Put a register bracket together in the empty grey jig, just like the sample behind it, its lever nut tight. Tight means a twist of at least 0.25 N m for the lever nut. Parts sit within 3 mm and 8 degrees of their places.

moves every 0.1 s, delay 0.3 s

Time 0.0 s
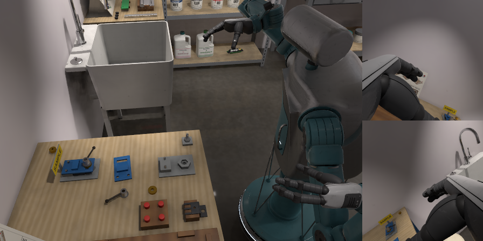C543 R536613474440536429423500564096t515488623i521606624m504606625e581616561 L563628341428522565568536563096t515512623i521394624m504394625e613699336

hold
Lm500502500
Li498500500m500519499
Li496500500m500544485
Li495500500m501554462
Lm502540457
Li498500500m502517470
Lm501504488
Lm500501494
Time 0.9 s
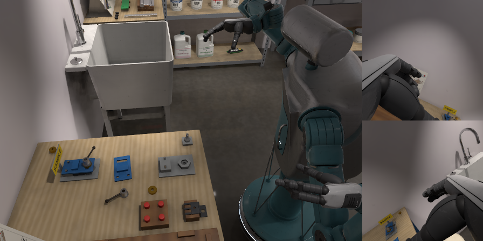C543 R536613474440536429423500564096t515488623i521606624m504606625e581616561 L563627341428522565568536563076t515512623i517395624m505448598e613699336

Li500501500m500500495
L493501505500502499500t500494501i500506501
L482504512500506498500t500489501i500511501
L471506520500511498500t500488501i500514498
L463507526499514497500t500489499i499514492
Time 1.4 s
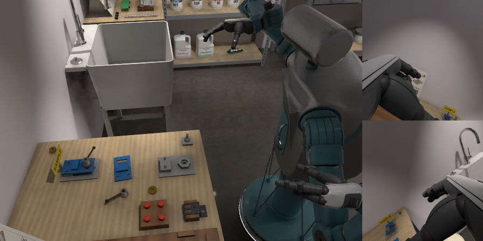C543 R536613474440536429423500564096t515488623i521606624m504606625e581616561 L563628341428522565568536563071t515512623i516395624m506457576e613699336

L460507532498515496500t500489493i500513485
L461506536497514496500t500487485i501511486
L465504539496514497500t500490484i501510491
L468503542495514497500t501492489i501510497
L472502545493513497500t501489495i501506499
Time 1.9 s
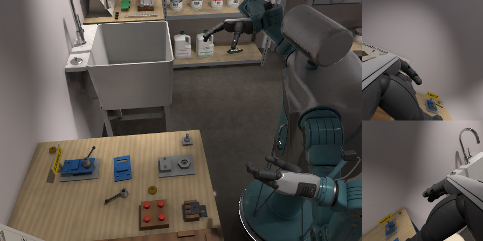C543 R536613474440536429424500564096t515488623i521606624m504606625e581616561 L546631355446527580583532545039t516492620i515420613m506457574e608698335

L475502547492513497500i500502500
L478502549491512497500t500499499i501503499m500500499
L481502550490512498500t500502500i500502500m500500501
L485502551488512499500t501500500m500500501
L487504552487511499500
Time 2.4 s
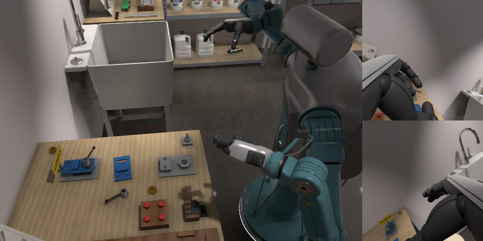C543 R536613474440536429424500564096t515488623i521606624m504606625e581616560 L532633376468539586593531521019t517477607i517430608m506457574e600688327

L490506552486510499500t500499500i500501500
L493508551485510499500t499498499i500503499m500500498
L496511549485509500500t500497500i500500501m500500499
L497513546484508501500t500498500i500501500
L498515543483508501500i500499500m500500501e479416528
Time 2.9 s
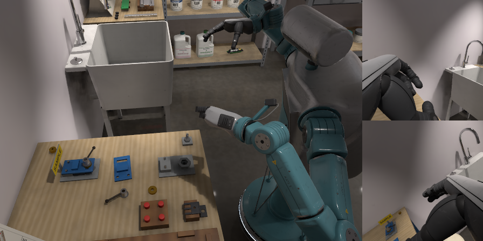C543 R536613474440536429424500564096t515488623i521606624m504606625e581616560 L524637406490562578596528490017t517477606i517432608m506457575e589658316

L499518540483507501500e476431536
L499521537483506502500e476443541
L500522533483506503500e477452545
L499524528483505503500
L497524524483504504500e478472544
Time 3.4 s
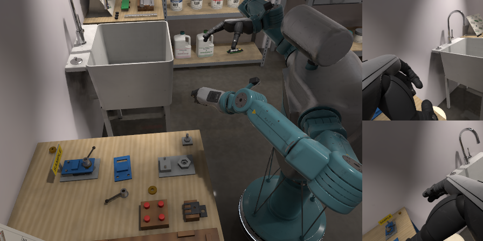C543 R536613474440536429424500564096t515488623i521606624m504606625e581616560 L523645427499581558593522470015t517474606i517433608m506457574e578612326

L495526518482503504500e475486538
L493527513482503504500e472498533
L491527509482502505500e472503529
L490526506482502505500e473507527
L488525501482501505500e471517521
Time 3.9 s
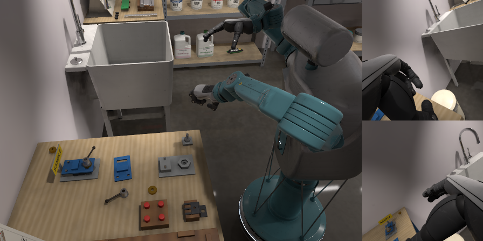C543 R536613474440536429424500564096t515488623i521606624m504606625e581616560 L521660441498597525588514455015t517474606i517432608m506457574e565593349

L486525496483501506500e468530514
L483524491483500506500e469536509
L482522487482499506500e472539507
L482523486483499506500e475542506
Re500500500 L483525487484500506500e478544505
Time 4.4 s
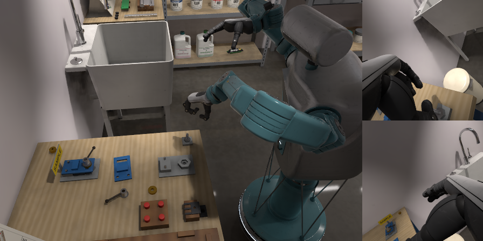C543 R536613474440536429424500564096t515488623i521606624m504606625e581616560 L514674440489599492586506449015t517474606i517432608m506457574e549601362

L488523490489500504500e484539505
L495520496e491527501
L499513499
L500505500
hold
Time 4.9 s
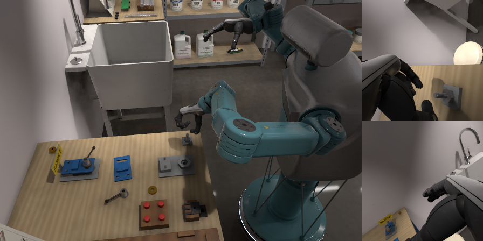C543 R536613474440536429423500564096t515488623i521606624m504606625e581616560 L506686433481592467586500449015t517474606i517432608m506457574e537623364

hold
hold
L501504500t501495500i501505500
L501509500499500500500e497510502
L501511500i500505500e497512501
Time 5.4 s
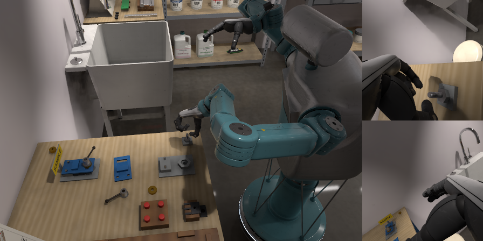C543 R536613474440536429423500564096t515488623i521606624m504606625e581616561 L506689433480592467586500449015t517474606i517432608m506457574e536626364

L500510500t500498500i500505500e498509501
L500506500i500505500e499506500
L500505500t500498500i501505500e499506500
Lt500497500i501505500
Lt500496500i501505500
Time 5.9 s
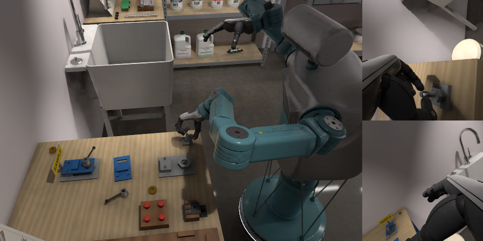C543 R536613474440536429423500564096t515488623i521606624m504606625e581616561 L506693433481592466586500449006t518469606i518439608m506457574e535630365

Lt500496500i500505500
Lt500500499i500501499
Lt500499498i500502498m500500498
Lt501498498i501503498m500500497
L500498500t501496499m500500497
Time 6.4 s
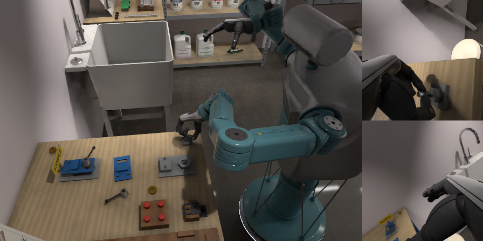C543 R536613474440536429423500564096t515488623i521606624m504606625e581616561 L506694433480592466586500449000t518466607i519445609m506457574e535632365

L500495500t500497499m500500497
L500492500i501504498m500500497
L500490498t500497499m500500497e503488498
L498486485m500500497e509482486
L496483470500499500500e516481470
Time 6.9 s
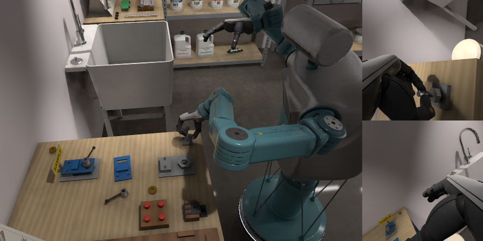C543 R536613474440536429423500564096t515488623i521606624m504606625e581616561 L506693433480592466586500449000t518466606i519445608m506456570e535631365

L495485457i500504498m500500497e522484461
L495490452500499500500e526495456
L495496452500499500500e528500457
L495502456500499500500e527501464
L496508473
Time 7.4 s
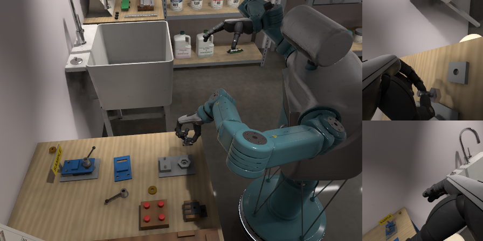C543 R536613474440536428423500564096t515488623i521606624m504606625e581616561 L504685418480592466587500450000t518465606i519445608m506456566e541623354

L498511491
L500507499
hold
L500500500
hold
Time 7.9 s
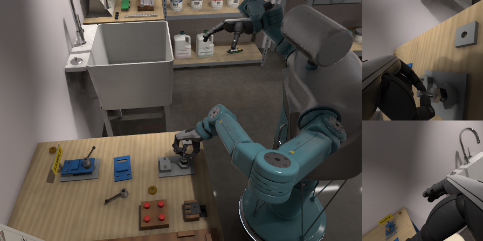C543 R536613474440536429423500564096t515488623i521606624m504606625e581616561 L503688403481592466587500451000t518466606i519445608m506456565e552625339

hold
hold
L500501500501503501500
L500503500503507502500
L500504500503506502500
L500504500501504501500
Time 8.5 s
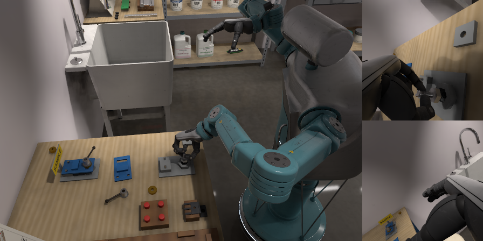C543 R536613474440536429423500564096t515488623i521606624m504606625e581616561 L503688403481592466587500451000t518466606i519445608m506456565e551625339

L500504500
L500504500
L500505500
L500505500
L500505500
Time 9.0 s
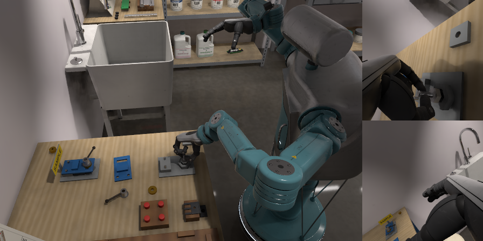C543 R536613474440536429423500564096t515488623i521606624m504606625e581616561 L502690404476592470583503444000t518466606i519445608m506456565e554627336

L500505500
Le499498500
L500501500
hold
hold
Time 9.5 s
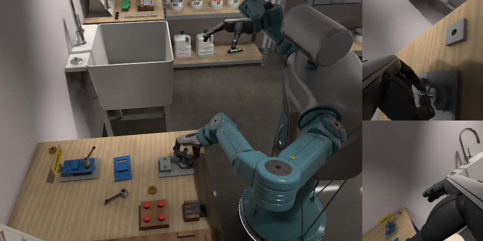C543 R536613474440536429423500564096t515488623i521606624m504606625e581616561 L502693404476592470583503444000t518466606i519445608m506456565e553628336

Lt500498499i500502499
L500499500t501500500i500501500
L500498500t500501500i500499500
L500497500t500502500i500498500
L500495500t500503499i500498499
L500493500t500503500i500497499
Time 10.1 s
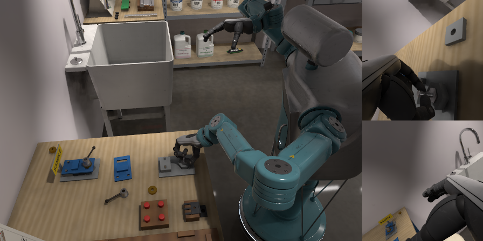C543 R536613474440536429423500564096t515488623i521606624m504606625e581616561 L502693404476592470583503444000t518466606i519445608m506456565e553628336

L500488500t499508501i499490500m500500504
L499483500501499500500t498512500i498485500m500500506
L492481500503496500500t497515504i497483500m500500506
L483483499505493499500t498510501m500500505
L473491498508490498500t499504500
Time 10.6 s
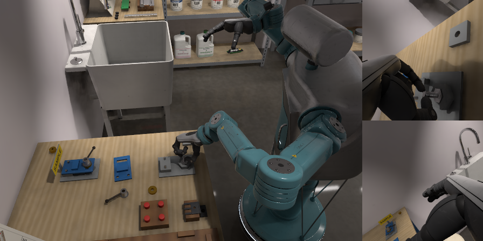C543 R536613474440536429423500564096t515488623i521606624m504606625e581616561 L502690403476592470583503444006t518469606i519441608m506456565e554626336

L468500498510488497500t500500498m500500502
L466504498510487497500
L465504498510487497500
L465505497511486498500
L466505497511486498500
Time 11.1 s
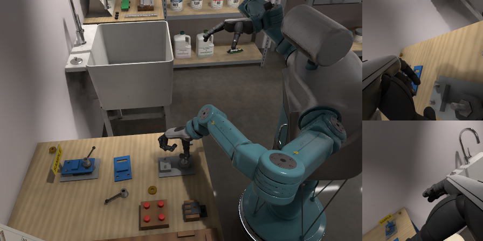C543 R536613474440536429423500564096t515488623i521606624m504606625e581616561 L492684403483596478590507457030t515484607i516423608m506457573e553624338

L466505498511487498500e489500513
L465504498511487498500
L466504497510486498500
L466505497510486498500
L466505497511487498500
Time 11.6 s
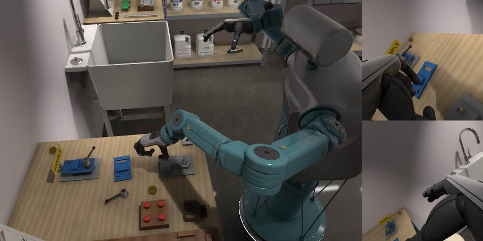C543 R536613474440536429424500564096t515488623i521606624m504606625e581616560 L474686402492600495598507483029t516484607i516423608m506457574e547625345

L467506497511487498500
L469509498509487498500
L473512498508489498500
L484514499505494499500
L495514500
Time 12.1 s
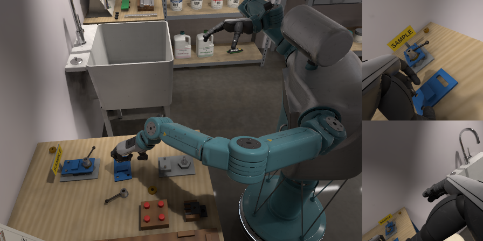C543 R536613474440536429424500564096t515488623i521606624m504606625e581616560 L455689401496599513599503510029t516484607i516423608m506457574e540629354

L499509499
L500503500
hold
hold
L500504500
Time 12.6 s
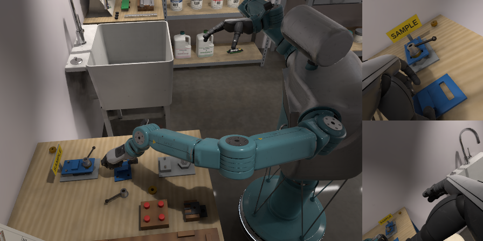C543 R536613474440536429423500564096t515488623i521606624m504606625e581616560 L448695401496598520598499520029t516484607i516423608m506457574e536634360

L500509500
L500510500500499500500
L501508500
hold
hold
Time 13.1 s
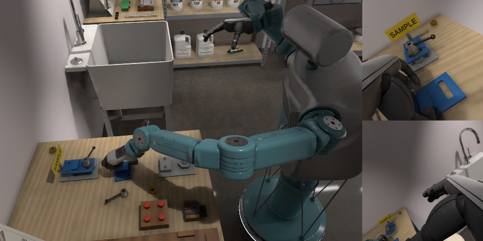C543 R536613474440536429423500564096t515488623i521606624m504606625e581616561 L448697401496598520598500520029t516484607i516423608m506457574e536635360

hold
L499502499t501495500i501505500
L499504499500501501500
L499503500i501505500
L500501500500500500500t500501500i501505500
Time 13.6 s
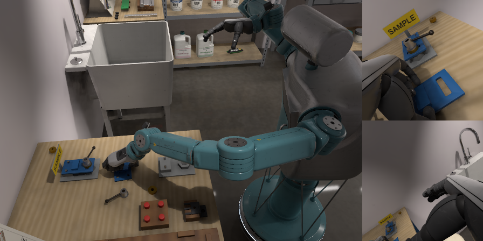C543 R536613474440536429423500564096t515488623i521606624m504606625e581616561 L448699401496598520598500521029t516484607i516423608m506457574e536635360

Li501505500
Lt500499499i500502499
L500501500t500495499i500503498m500500498
Lt500492498i500505497m500500497
L500498500i501506498m500500497
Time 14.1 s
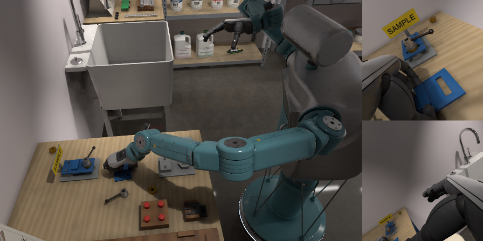C543 R536613474440536429423500564096t515488623i521606624m504606625e581616561 L448700401495598520598500520024t516481607i517429608m506457574e536636360

L499495500t500492498i501508498m500500497
L499491500m500500497
L500485500t501493498m500500497
L501477500500501500500m500500497
L503470500500503500500
L509472501500509500500m500500497
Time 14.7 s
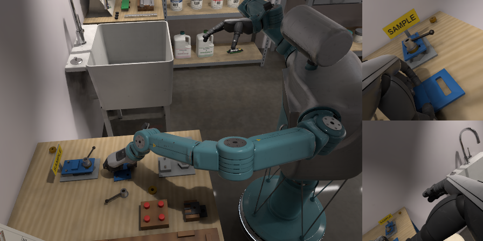C543 R536613474440536429423500564096t515488623i521606624m504606625e581616560 L448699401496598520598500520021t516479607i517429608m506457569e536635360

L515478501500515500500
L518484501500518500500
L518486502500519500500m500499498
L518489502500518500500
L518492501500518500500e508498487
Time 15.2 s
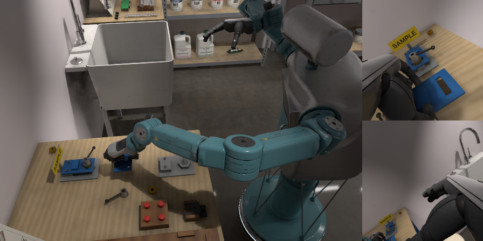C543 R536613474440536429423500564096t515488623i521606624m504606625e581616561 L450688401498598520599500511021t517479607i517429608m506457565e539630355

L518495501500518499500e507494491
L517496501501518499500e506496492
L517497501501519500500e505500492
L518498501500519500500e504501493
L518498501500518500500e503499495
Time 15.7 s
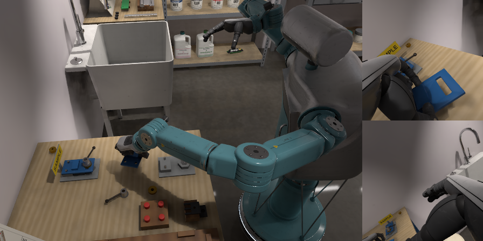C543 R536613474440536429423500564096t515488623i521606624m504606625e581616561 L461682402505598520596500473022t517479607i517429608m506456563e544628347

L518499501500518499500e503500496
L517499501500518500500e501501497
L518499501500518500500e501503497
L518500501500518500500e501504497
L517500501500518499500e501501499
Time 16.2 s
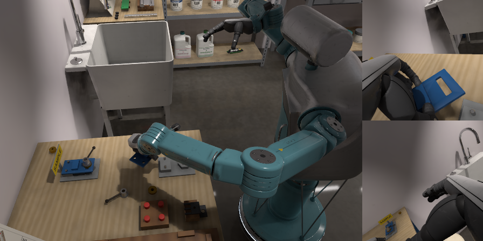C543 R536613474440536429423500564096t515488623i521606624m504606625e581616561 L471681403512598517581500442022t517479607i517429608m506456563e546628344

L518500501500518499500e499499501
L518500502500518500500
L518500502500518500500
L517500501500518499500
L517498501500518500500
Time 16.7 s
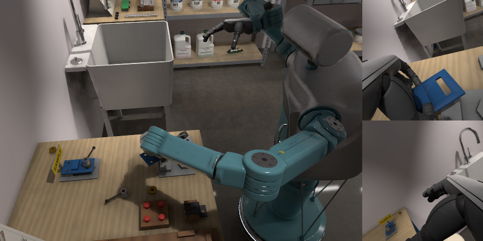C543 R536613474440536429423500564096t515488623i521606624m504606625e581616561 L481682403517598512557500418022t517479607i517429608m506456563e547629343

L518498502500518500500
L518499501500518500500
L517501501500517499500
L510505501499511499500
L504509501
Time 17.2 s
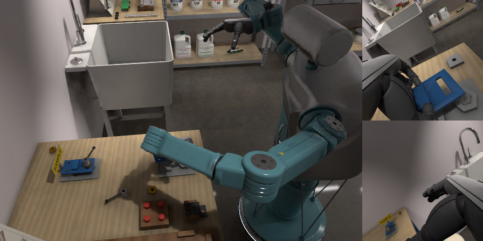C543 R536613474440536429423500564096t515488623i521606624m504606625e581616561 L491682404520598506526501404022t517479607i517429608m506456563e547631343

L501507500
L500502500
hold
hold
hold
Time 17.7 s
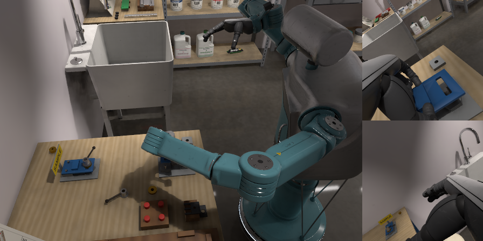C543 R536613474440536429423500564096t515488623i521606624m504606625e581616561 L496685404521598502510500400022t517479607i517429608m506456563e546632344

L499502500502501498500
L499505500503502496500
L499507500
L499506500500500498500
L500506499
L500507500
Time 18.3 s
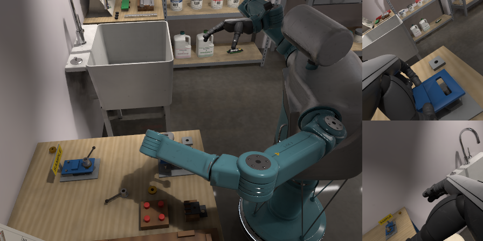C543 R536613474440536429423500564096t515488623i521606624m504606625e581616561 L495686404523597503509501400022t517479607i517429608m506456563e545634345

L500507500e500497501
L500507500e500497501
L500506500t499493498m500499500e499501501
L500506500e500502500
L500505500e500501500
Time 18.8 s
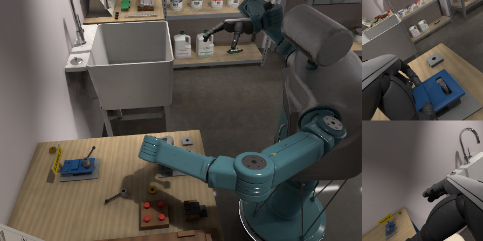C543 R536613474440536429423500564096t515488623i521606624m504606625e581616561 L495691404526597504509502400022t517479607i517429608m506456563e544635346

L500505500
hold
hold
L500500500
hold
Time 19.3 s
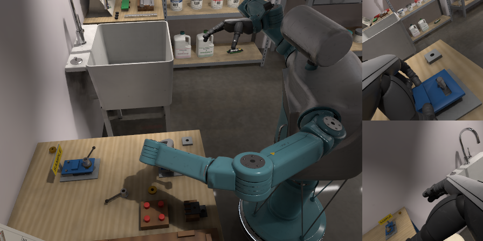C543 R536613474440536429423500564096t515488623i521606624m504606625e581616560 L495694404526597504509502400022t516479607i517429608m506455563e543635346

Lt500495498i501507497
Lt500498499i500502499
L500499500t500501500i500499500
L500498500t500502500i500499500
L500497500t500503500i500498500
L500495500t499503500i500498500
L500493500i500498500
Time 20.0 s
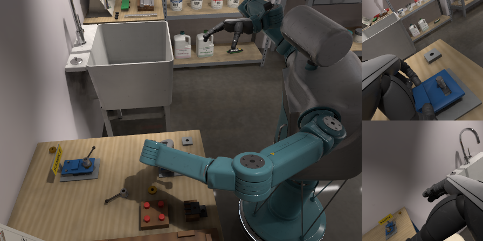C543 R536613474440536429423500564096t515488623i521606624m504606625e581616560 L495694404526597504509501400023t516479607i517428608m506455563e543635346

L500487500t500500499i500498500m500501505
L500481499500500501500i500499499m500502507
L497480495499496503500t501499500m500502508
L494484491497492506500m500500506
L492493487495489508500
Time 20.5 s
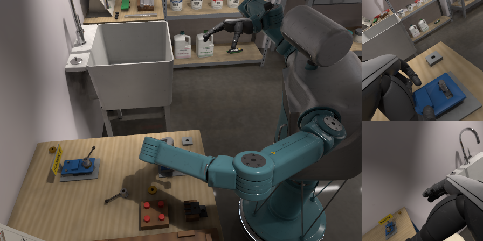C543 R536613474440536429423500564096t515488623i521606624m504606625e581616560 L495691404526597504509502400028t515483607i516425608m506455564e544634346

L491501485494488510500m500500502
L489504484494487511500
L489504484494486511500m500500501
L490504485494486510500
L490504485494487510500
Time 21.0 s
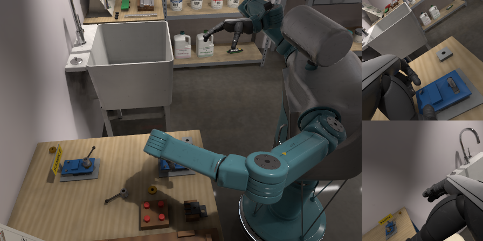C543 R536613474440536429423500564096t515488623i521606624m504606625e581616561 L492685399513599500524497403027t516482607i516425607m506456573e549629340

L489504485494487511500
L489504485494487511500
L489504485495486511500
L489504485495486511500
L489505485494487511500
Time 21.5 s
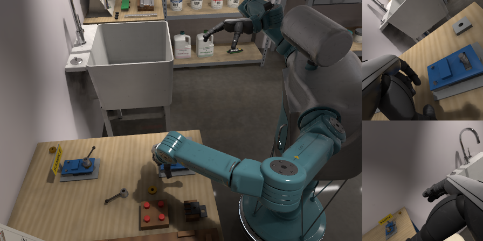C543 R536613474440536429423500564096t515488623i521606624m504606625e581616561 L485687390495599490549493413027t516482607i516425607m506456574e556626334

L489505485494487510500
L490508486494487510500
L491512488495489509500
L494514493497493506500
L498514497
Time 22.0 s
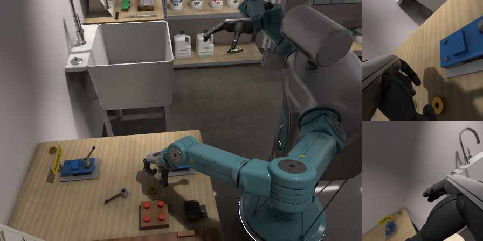C543 R536613474440536429423500564096t515488623i521606624m504606625e581616560 L478689381480595476570497429027t516482607i516425607m506456574e559623332

L500509500
hold
L500500500
hold
hold
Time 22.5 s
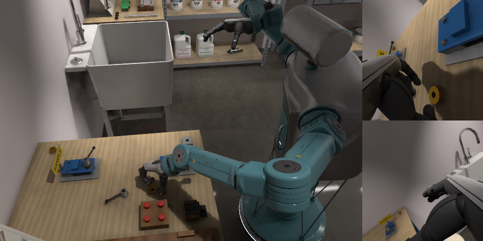C543 R536613474440536429423500564096t515488623i521606624m504606625e581616560 L476695377475592469578500437027t516482607i516425607m506456574e558625333

hold
L499506500t500495499i500505500
L499511500
L500512500t500496500i500505500
L500511499i500505500
L500507500i501505500
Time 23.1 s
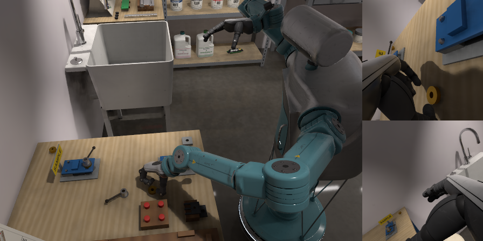C543 R536613474440536429423500564096t515488623i521606624m504606625e581616560 L476697377475592469577500437023t516480606i517427607m506456574e557625333

L500504500t501498500i501505500
L500502500t501497500i501505500
Lt501496500i501504501
Lt500500499i499500500
Lt500498499i500502499m500500499
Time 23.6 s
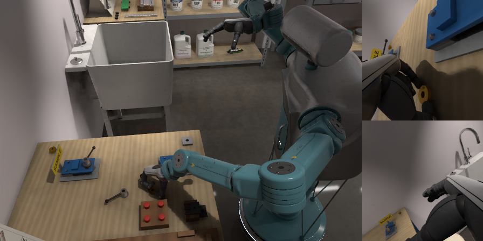C543 R536613474440536429423500564096t515488623i521606624m504606625e581616560 L475701377475592469577500437016t517476607i518435607m506456574e556627334

Lt500496498i500504498m500500497
Lt500495498i501505498
L500499499t500495498i501506498m500500497
L500497500m500500497
L500492500i501506498m500500497
L500487500t500499499i501504499m500500497
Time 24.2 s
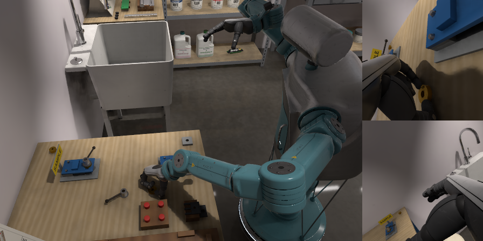C543 R536613474440536429423500564096t515488623i521606624m504606625e581616560 L475701377475592469577500437013t517474606i518435607m506456572e556627334

L501480501m500500497
L504473503500502500500
L513470512500507500500e511494493
L523472522500513500500
L530480529500516500500
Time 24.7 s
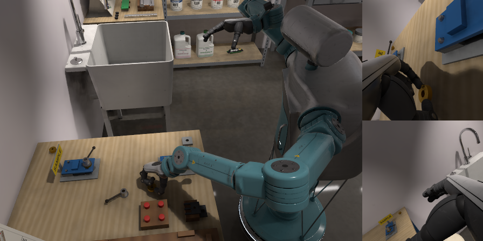C543 R536613474440536429423500564096t515488623i521606624m504606625e581616560 L476696377475592469577500437013t517473607i518435608m506456567e558624333

L533487532500517500500i500505498
L533494532500518500500t499498499m500499499
L533498531500518499500t500497499i501506498m500499498
L532501530500518499500t499496498i501506497m500499498
L529503528500516500500i501507497m500500498
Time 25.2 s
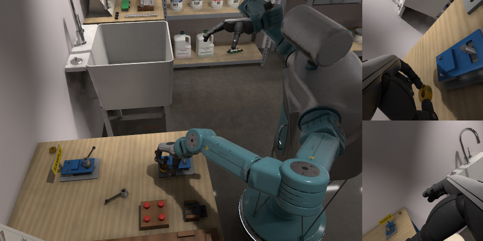C543 R536613474440536429423500564096t515488623i521606624m504606625e581616561 L488683390468592476561500421013t518474607i518435608m506456566e564621329

L518507518500510500500
L506511506t500498498i501505498m500500499
L501508501
L500503500501500499500t500499499i501504499m500500501
Lt499499499m500500503
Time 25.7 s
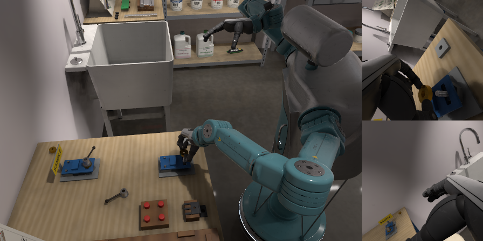C543 R536613474440536429423500564096t515488623i521606624m504606625e581616561 L503684404462591485536500407013t517473607i517435608m506455563e564620329

Lm500501503
hold
L499503499501500500500
L499506498
L499507499501500500500
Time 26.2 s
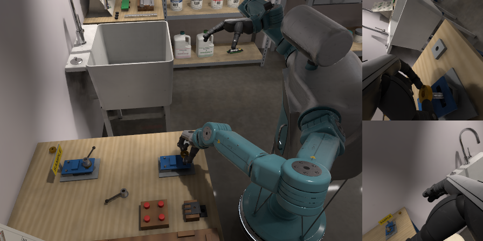C543 R536613474440536429423500564096t515488623i521606624m504606625e581616561 L503686405463592486535500406013t517474607i518435608m506456565e564621330

L499507500
L500507500
L500507500
L500508500
L500508500
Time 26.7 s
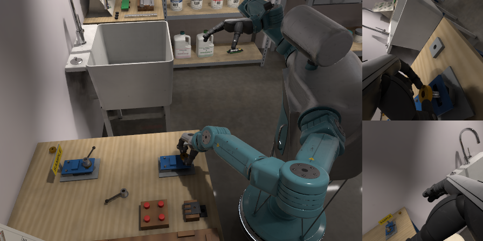C543 R536613474440536429423500564096t515488623i521606624m504606625e581616560 L502689404463592487535501406013t517474607i518435608m506456566e563623329

L500507500
L500506500
hold
hold
hold
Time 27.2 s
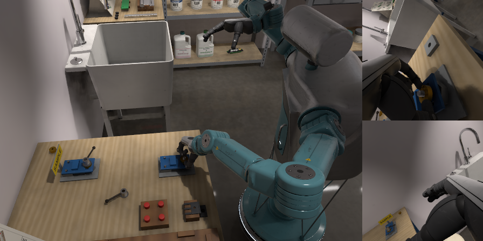C543 R536613474440536429423500564096t515488623i521606624m504606625e581616560 L502693404463592487535501406013t517474607i518435608m506456566e562624330

Lt500499500i500502499
L500499500t500499500i500501500
L500498500t500501500i500499500
L500498500t500502500i500498500
L500496500t500503501i500498500
L500492500t500503500i500497500
L500486500t499505499i499493499m500500503e503498499
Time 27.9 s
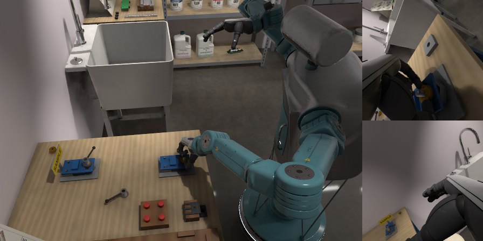C543 R536613474440536429423500564096t515488623i521606624m504606625e581616561 L502694404463592487535501406014t517474607i518434608m506456566e562624330

L498482499t499503499m500500506
L489482494500498500500m500500506
L479484488500497500500m500500504
L468492482499496500500m500500503
L460501477499494500500
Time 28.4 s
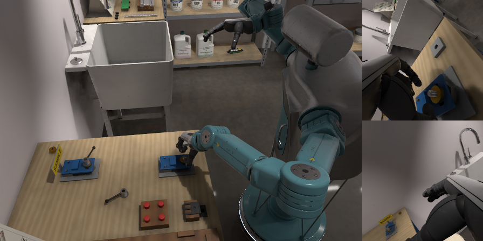C543 R536613474440536429423500564096t515488623i521606624m504606625e581616561 L501687404463592487536501407023t516480607i517427608m506456570e564623329

L456505475499494501500
L456505475499494501500i500501500
L457505475499494501500
L457505475499494502500
L456505475499494502500
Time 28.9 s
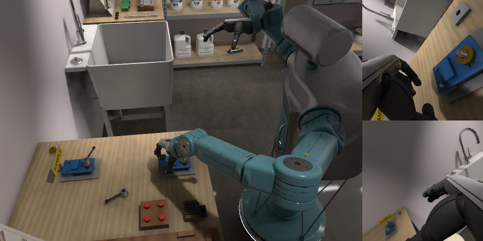C543 R536613474440536429424500564096t515488623i521606624m504606625e581616561 L484685394464592483543500410023t516480607i517426607m506456574e561621332

L457505475500494501500
L460508478500494501500
L467512481499495501500
L480515489499497501500
L493514496
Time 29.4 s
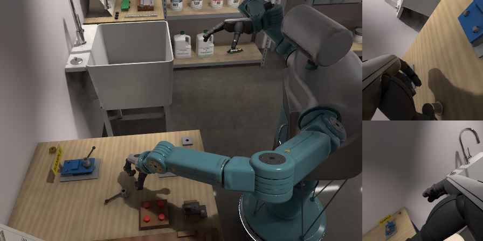C543 R536613474440536429424500564096t515488623i521606624m504606625e581616560 L461688380465591479553500415023t516480607i517427607m506456574e551625339

L499509499
hold
hold
hold
L501505500t501497500i500503500
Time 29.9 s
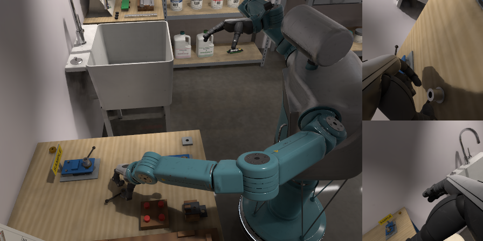C543 R536613474440536429423500564096t515488623i521606624m504606625e581616560 L452694374466591476557500418023t516480607i517427607m506456574e546631344

L501509500t501495500i500505500
L500511500t501495500
L500510500i501505500
L500506500i500505500
L500503500t500498500i500505501
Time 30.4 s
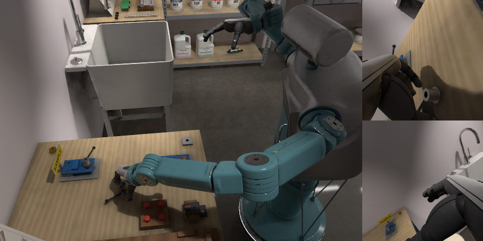C543 R536613474440536429423500564096t515488623i521606624m504606625e581616561 L452697374465591476557500418018t517476607i517431607m506456574e546632344

L500502500t500498500i500505501
Lt501497500i501505500
Lt501496500i501506500
L500500500t500500499i500502499
Lt500498498i501503497m500500499
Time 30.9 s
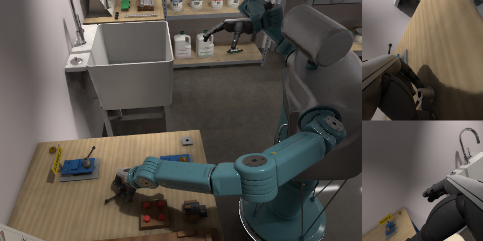C543 R536613474440536429423500564096t515488623i521606624m504606625e581616561 L452699374465591476557500418011t517473607i518437608m507456574e545633344

L500500500t500496497i501505496m500500497
L500498500t500495498
L500495500t500495499i501506498m500500497
L500492500m500500497
L500488500t500496498m500500497
L501480501i501507497m500500497
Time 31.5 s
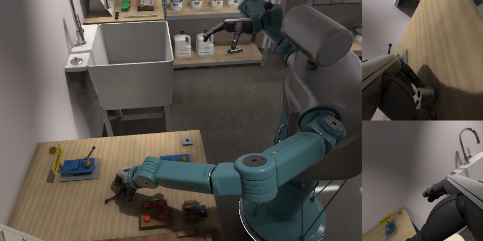C543 R536613474440536429423500564096t515488623i521606624m504606625e581616561 L452699374465591476557500418007t518470606i518439607m507456572e545633344

L504473502500502500500
L513473507500508500500m500500497
L523478513500514500500
L528483516500517500500m500500497
L529487517500518500500
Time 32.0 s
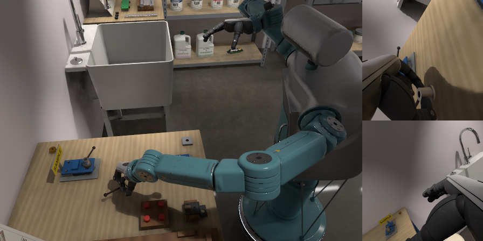C543 R536613474440536429423500564096t515488623i521606624m504606625e581616561 L453690375465591476556500417007t518469607i518439608m507456567e547629343

L529491518500518500500
L530495517500518499500m500499499
L530497517500518499500
L530499517500518500500
L530500517501518500500
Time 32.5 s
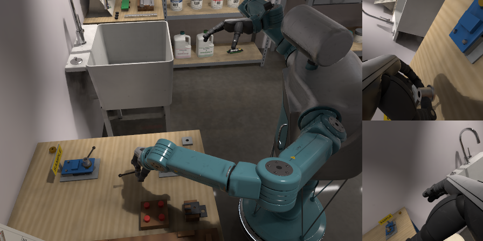C543 R536613474440536428423500564096t515488623i521606624m504606625e581616561 L466682384459590488529500404007t518469607i518439608m507456564e554628335

L529501517501519499500
L529501517500518499500
L530501517500518499500
L530500517500518499500
L529500517500518500500
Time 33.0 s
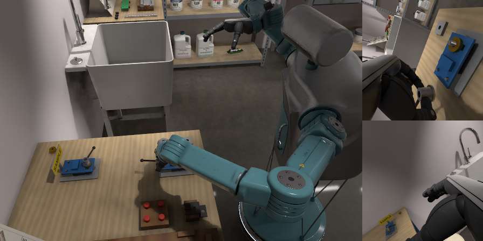C543 R536613474440536429423500564096t515488623i521606624m504606625e581616561 L483681394457590502495500400007t518469607i518439608m507455563e558631331

L528501517500517500500
L526503515500516499500
L516507509500510499500e498498501
L506510503
L501507500
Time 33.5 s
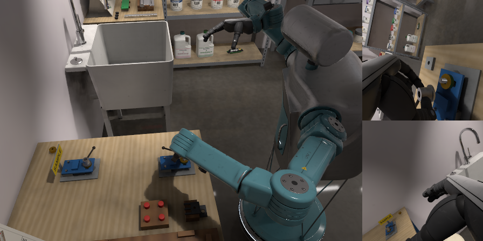C543 R536613474440536429423500564096t515488623i521606624m504606625e581616561 L497681403460590515465500406007t518469607i518439608m507455563e560632329

hold
hold
hold
L500499500502500503500
L500498500504500506500
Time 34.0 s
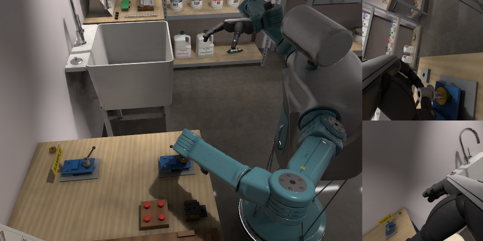C543 R536613474440536429423500564096t515488623i521606624m504606625e581616560 L503685406463591519455500411007t518469607i518439608m507455563e559632330

L499497499505500509500
L499498498506500510500
L500501499505500507500e510504492
L500505499502500504500
L500505500
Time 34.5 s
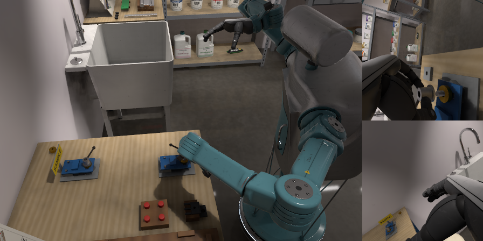C543 R536613474440536429423500564096t515488623i521606624m504606625e581616561 L502684406454585524454501411007t518469607i518439608m507455563e562633327

L500505500
L500504500
L500505500
L500505500
L500505500
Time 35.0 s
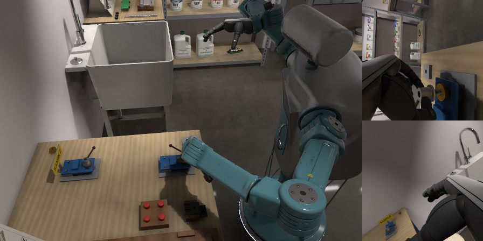C543 R536613474440536429423500564096t515488623i521606624m504606625e581616561 L502686406449582527455501411007t518469607i518439608m507455563e565635325

L500505500
L500505500
L500503500
hold
hold
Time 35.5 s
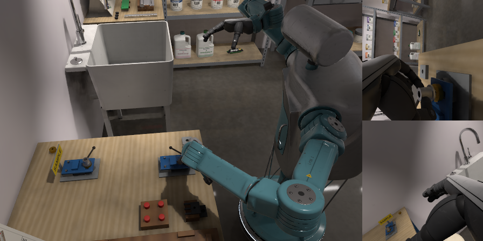C543 R536613474440536429423500564096t515488623i521606624m504606625e581616561 L502688406449582527454501411007t518469607i518439608m507455563e564635325

L500500500t500498499i500503499
L500499500t501500500i500501500
Lt500501500i500499500
L500498500t500502500i500499499
L500495500t499503500i500498499
L500492500t499503501i500498500
L500487500t499508500i499491500m500501504
L499484500t499508499i499490500m500501507
L495483499499495497500m500501507
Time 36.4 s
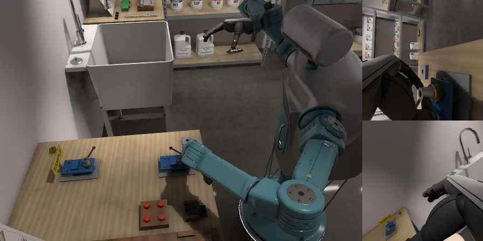C543 R536613474440536429423500564096t515488623i521606624m504606625e581616561 L502688406449582527454501411010t518471607i518437608m507455563e564635325

L490484499498490494500m500500506
L486488498497488492500m500500504
L484493498496487491500
L486495498496488493500t500499500m500500502
L489496498497491495500
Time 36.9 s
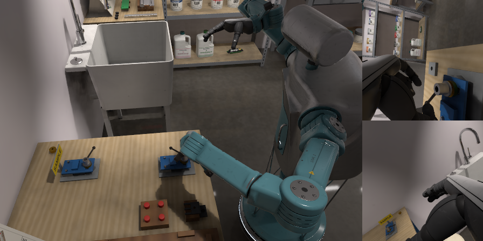C543 R536613474440536429423500564096t515488623i521606624m504606625e581616561 L501680405450584523459501409023t516480606i517426608m507457570e564632326

L495498499499495497500
hold
L500500500
hold
hold
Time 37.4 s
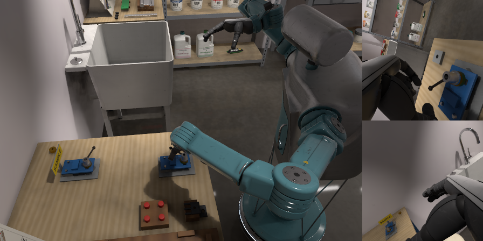C543 R536613474440536429423500564096t515488623i521606624m504606625e581616561 L494677404459591509478500402023t516480606i517426608m507457574e560627331

Lt509494503i500493503m499500506
Lt534478502i500467507m498489531
Lt548458492i503449501m497446550
Lt540443477i507448489m498403527
Lt512440466i508469487m500405492
Lt492457473i507486490
Li504493493m501488491
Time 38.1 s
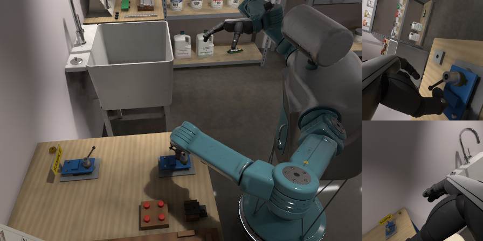C543 R536613474440536429423500564096t515488623i521606624m504606625e581616561 L494677404459591509479500402024t540467610i516404615m505453597e560627331

Lt491496500i498506506m500507506
Lt495513510i491536524m499548521
Lt489528514i491570527m500589500
Lt478540508i495575515m502587466
Lt469542496i500554501m503552453
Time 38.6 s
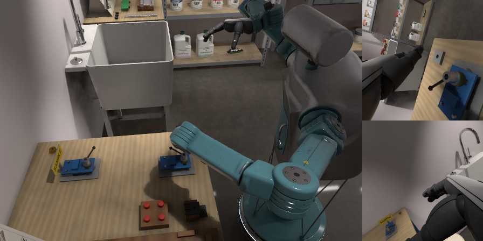C543 R536613474440536429423500564096t515488623i521606624m504606625e581616561 L494677404459591509479500402026t560399575i525361601m504354609e560627331

Lt477530494i502528496
Lt486517496i501510498
Lt494504497i500503499m500501494
L500502500t498502498i500503499
L500509501t498502497
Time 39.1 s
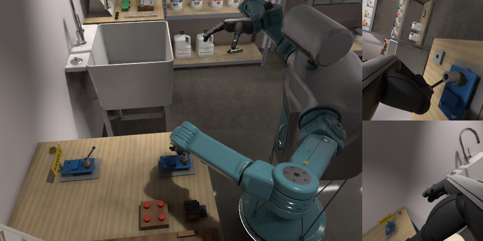C543 R536613474440536429423500564096t515488623i521606624m504606625e581616561 L494677404459591509479500402000t529449585i517447626m506456581e560627331

L500517501
L500520501
L500518501
L501511507
L503504515
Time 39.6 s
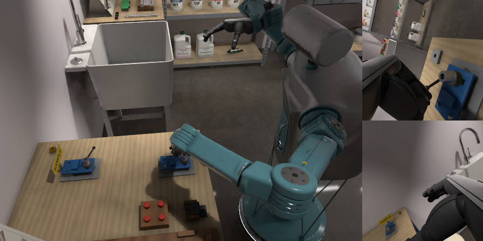C543 R536613474440536429423500564096t515488623i521606624m504606625e581616561 L494681404459591509479500402000t522456581i517452625m506457575e559628331

L509500520
L516500521
L526500517i500499500
L533500509
L536501493i500501500
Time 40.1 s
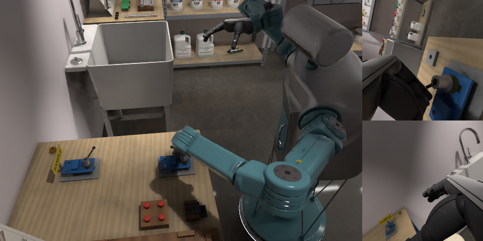C543 R536613474440536429423500564096t515488623i521606624m504606625e581616561 L496686410459591509479500402000t521456580i518453624m506457575e557628333

L532501477i500499500
L518500465
L501500461i500501500
L483500466i500501500
L468500477
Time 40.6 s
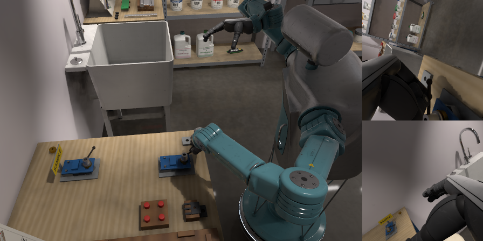C543 R536613474440536428423500564096t515488623i521606624m504606625e581616561 L512686410458590509479500402000t521456580i517453624m506457575e566628326

L461501495
L462500513
L473499528
L488499538
L509500538i499498500
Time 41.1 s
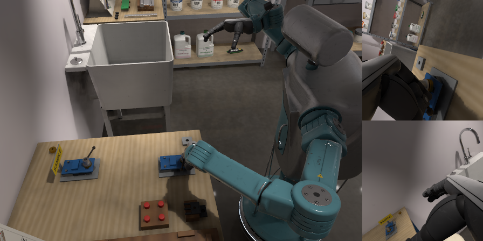C543 R536613474440536429423500564096t515488623i521606624m504606625e581616561 L502687396459591510478501402000t521456580i518453624m506457575e568631324

L526501531
L536500514
L540500497t500499500
L533501479i499497501
L521501466i499496501
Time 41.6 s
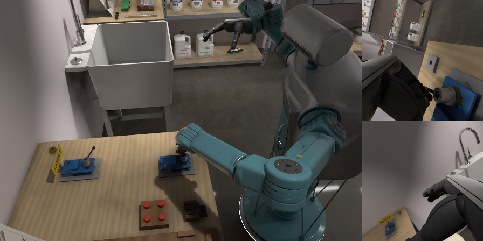C543 R536613474440536429423500564096t515488623i521606624m504606625e581616561 L498686412459591509479500402000t521457580i518455623m506457575e557624334

L501501462i499496501
L484501464i499496501
L469500477i499495501
L461500493
L462500512i499495501
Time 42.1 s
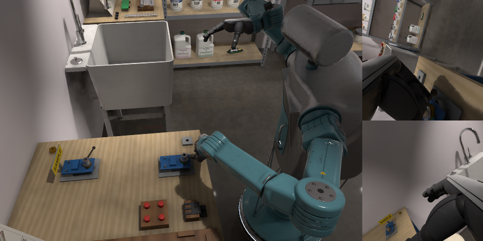C543 R536613474440536428423500564096t515488623i521606624m504606625e581616561 L513687402458590510479501402000t521456580i517453624m506457575e572630322

L471500527
L488499537
L507499539
L525500531i498494502
L536501517
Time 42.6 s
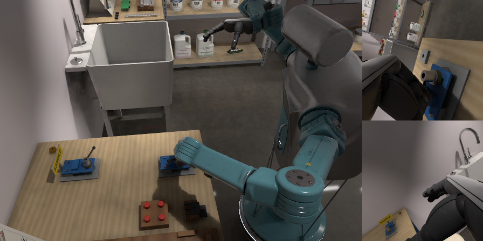C543 R536613474440536429424500564096t515488623i521606624m504606625e581616560 L496687401459591509478500402000t521456580i517452624m506457575e561626330

L539501497
L535500480i499498500e530504476
L520500467e532516473
L503501461i500501500
L484501464
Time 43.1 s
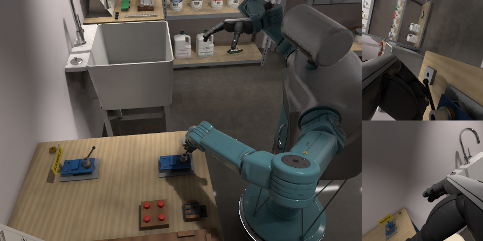C543 R536613474440536429423500564096t515488623i521606624m504606625e581616561 L508687413458590509479500402000t521456580i516448626m506457575e561621332

L470500473i500501500
L461500491i500501500
L459500509i500502499
L468500525i500503499
L482500534
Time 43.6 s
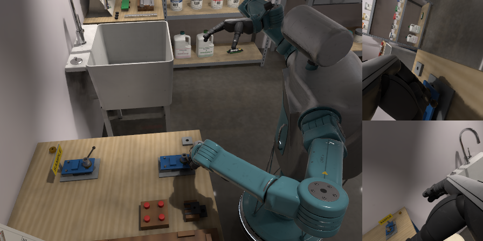C543 R536613474440536429423500564096t515488623i521606624m504606625e581616561 L507687396459591510478501402000t521456580i516448626m506457575e571628323

L497500534i500501500
L507500530i500501500
L513500522i500499500
L515500516i499498501
L515501510i499498501
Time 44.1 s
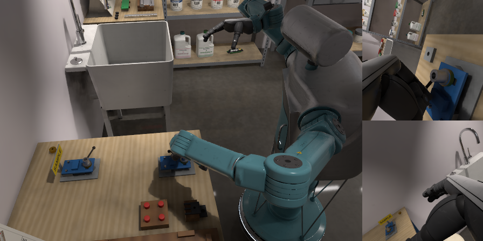C543 R536613474440536429424500564096t515488623i521606624m504606625e581616560 L494687408459591509479500402000t521456580i517453624m506457575e556622335

L514501506i500499500
L511501504i499498501
L509500502i499497501
L507500501i499497501
Li499496501
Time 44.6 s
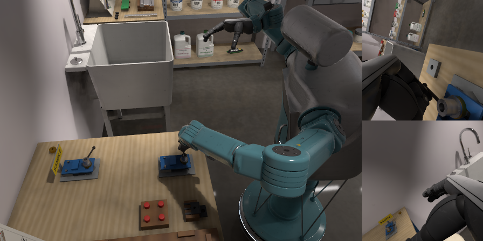C543 R536613474440536429423500564096t515488623i521606624m504606625e581616560 L500687415458591509479500402000t521456580i517454624m506457575e556617338

Li499496501
Li499496501
Li499498501
L505502500i499497501
L508502500i499498501
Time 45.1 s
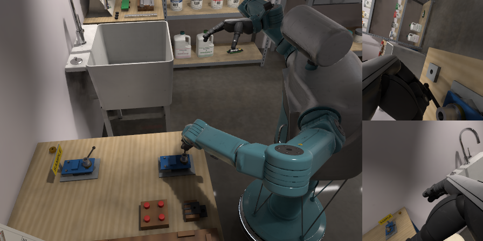C543 R536613474440536429423500564096t515488623i521606624m504606625e581616561 L503687416458590509479500402000t521456580i517453624m506457575e557617337

L509501499i499497501
L508501499i499497501
hold
hold
Li499499500
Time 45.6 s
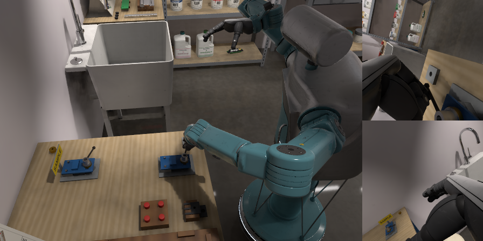C543 R536613474440536429423500564096t515488623i521606624m504606625e581616561 L505687416458590509479500402000t521456580i517452625m506457575e558616337

L503502499
L502502499i500499500
L497501500i499500500
L492499500i500501500
L492494500
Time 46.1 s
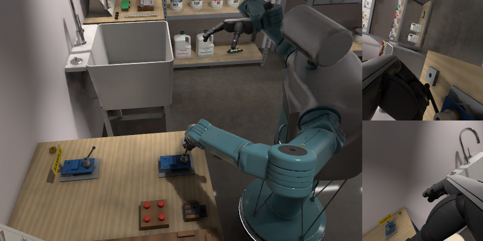C543 R536613474440536429423500564096t515488623i521606624m504606625e581616561 L505687416458590509479500402000t521456580i517451625m506457575e558616336

L494487499i500501500
L496479497
L495476493e508492497
L494478481
L494481468
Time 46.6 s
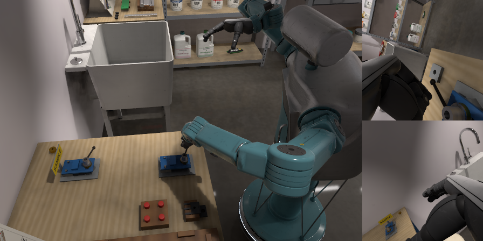C543 R536613474440536429423500564096t515488623i521606624m504606625e581616561 L503683416459591509478500402000t521456580i517452625m506457575e557616337

L494484460
L494486458
L493487457
L493487457
L494486457
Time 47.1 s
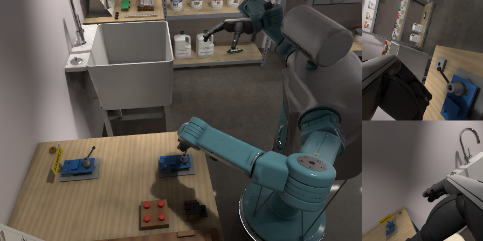C543 R536613474440536428423500564096t515488623i521606624m504606625e581616561 L500672401459591510478501402000t521456580i517453624m506457575e565618330

L494486457
L493487456
L493488458
L494489464
L496491472
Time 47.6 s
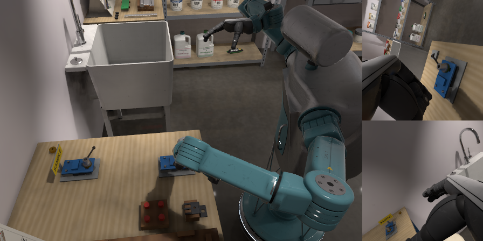C543 R536613474440536428423500564096t515488623i521606624m504606625e581616561 L497665378459590510478501402000t521456580i517453624m506457575e572624323

L498495485
L499498495
hold
hold
hold
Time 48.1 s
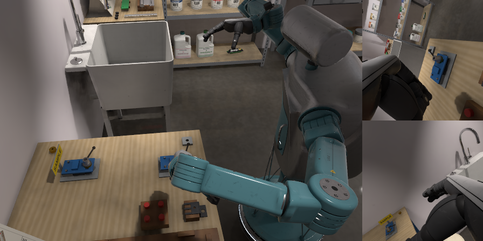C543 R536613474440536429423500564096t515488623i521606624m504606625e581616561 L495660364459591510478501402000t521456580i517453624m506457575e574626322

Lt499500508i499491503m500500504
Lt498508528i498474504m499497520
Lt496531542i501460504m498475542
Lt495549533i504456499m498451543
Lt496547514i502469497m499443527
Lt498527501i503479496m500462508
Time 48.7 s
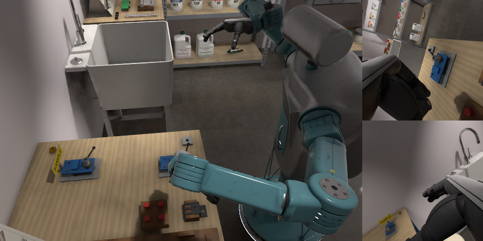C543 R536613474440536429423500564096t515488623i521606624m504606625e581616560 L495660363459591509479500402000t520459600i516438628m505456589e574625322

Lt500512498i502488497m500482500
Lm500494499
Lt500502499
hold
hold
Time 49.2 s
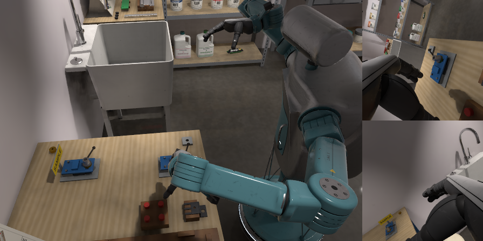C543 R536613474440536429423500564096t515488623i521606624m504606625e581616560 L495660363459591509479500402096t515511623i520396625m504395626e574625322

hold
hold
hold
hold
hold
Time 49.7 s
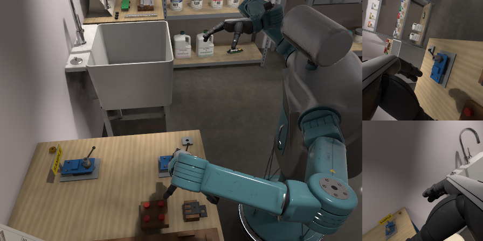C543 R536613474440536429423500564096t515488623i521606624m504606625e581616560 L495660363459591509479500402096t515512623i521394624m504394625e574625322

hold
hold
hold
hold
hold
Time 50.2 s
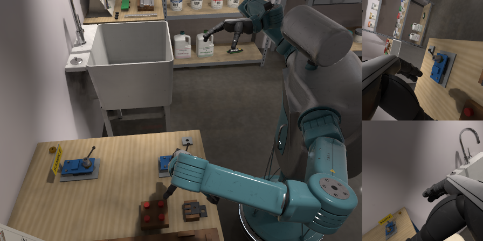C543 R536613474440536429423500564096t515488623i521606624m504606625e581616560 L495660363459591509479500402096t515512623i521394624m504394625e574625322

done
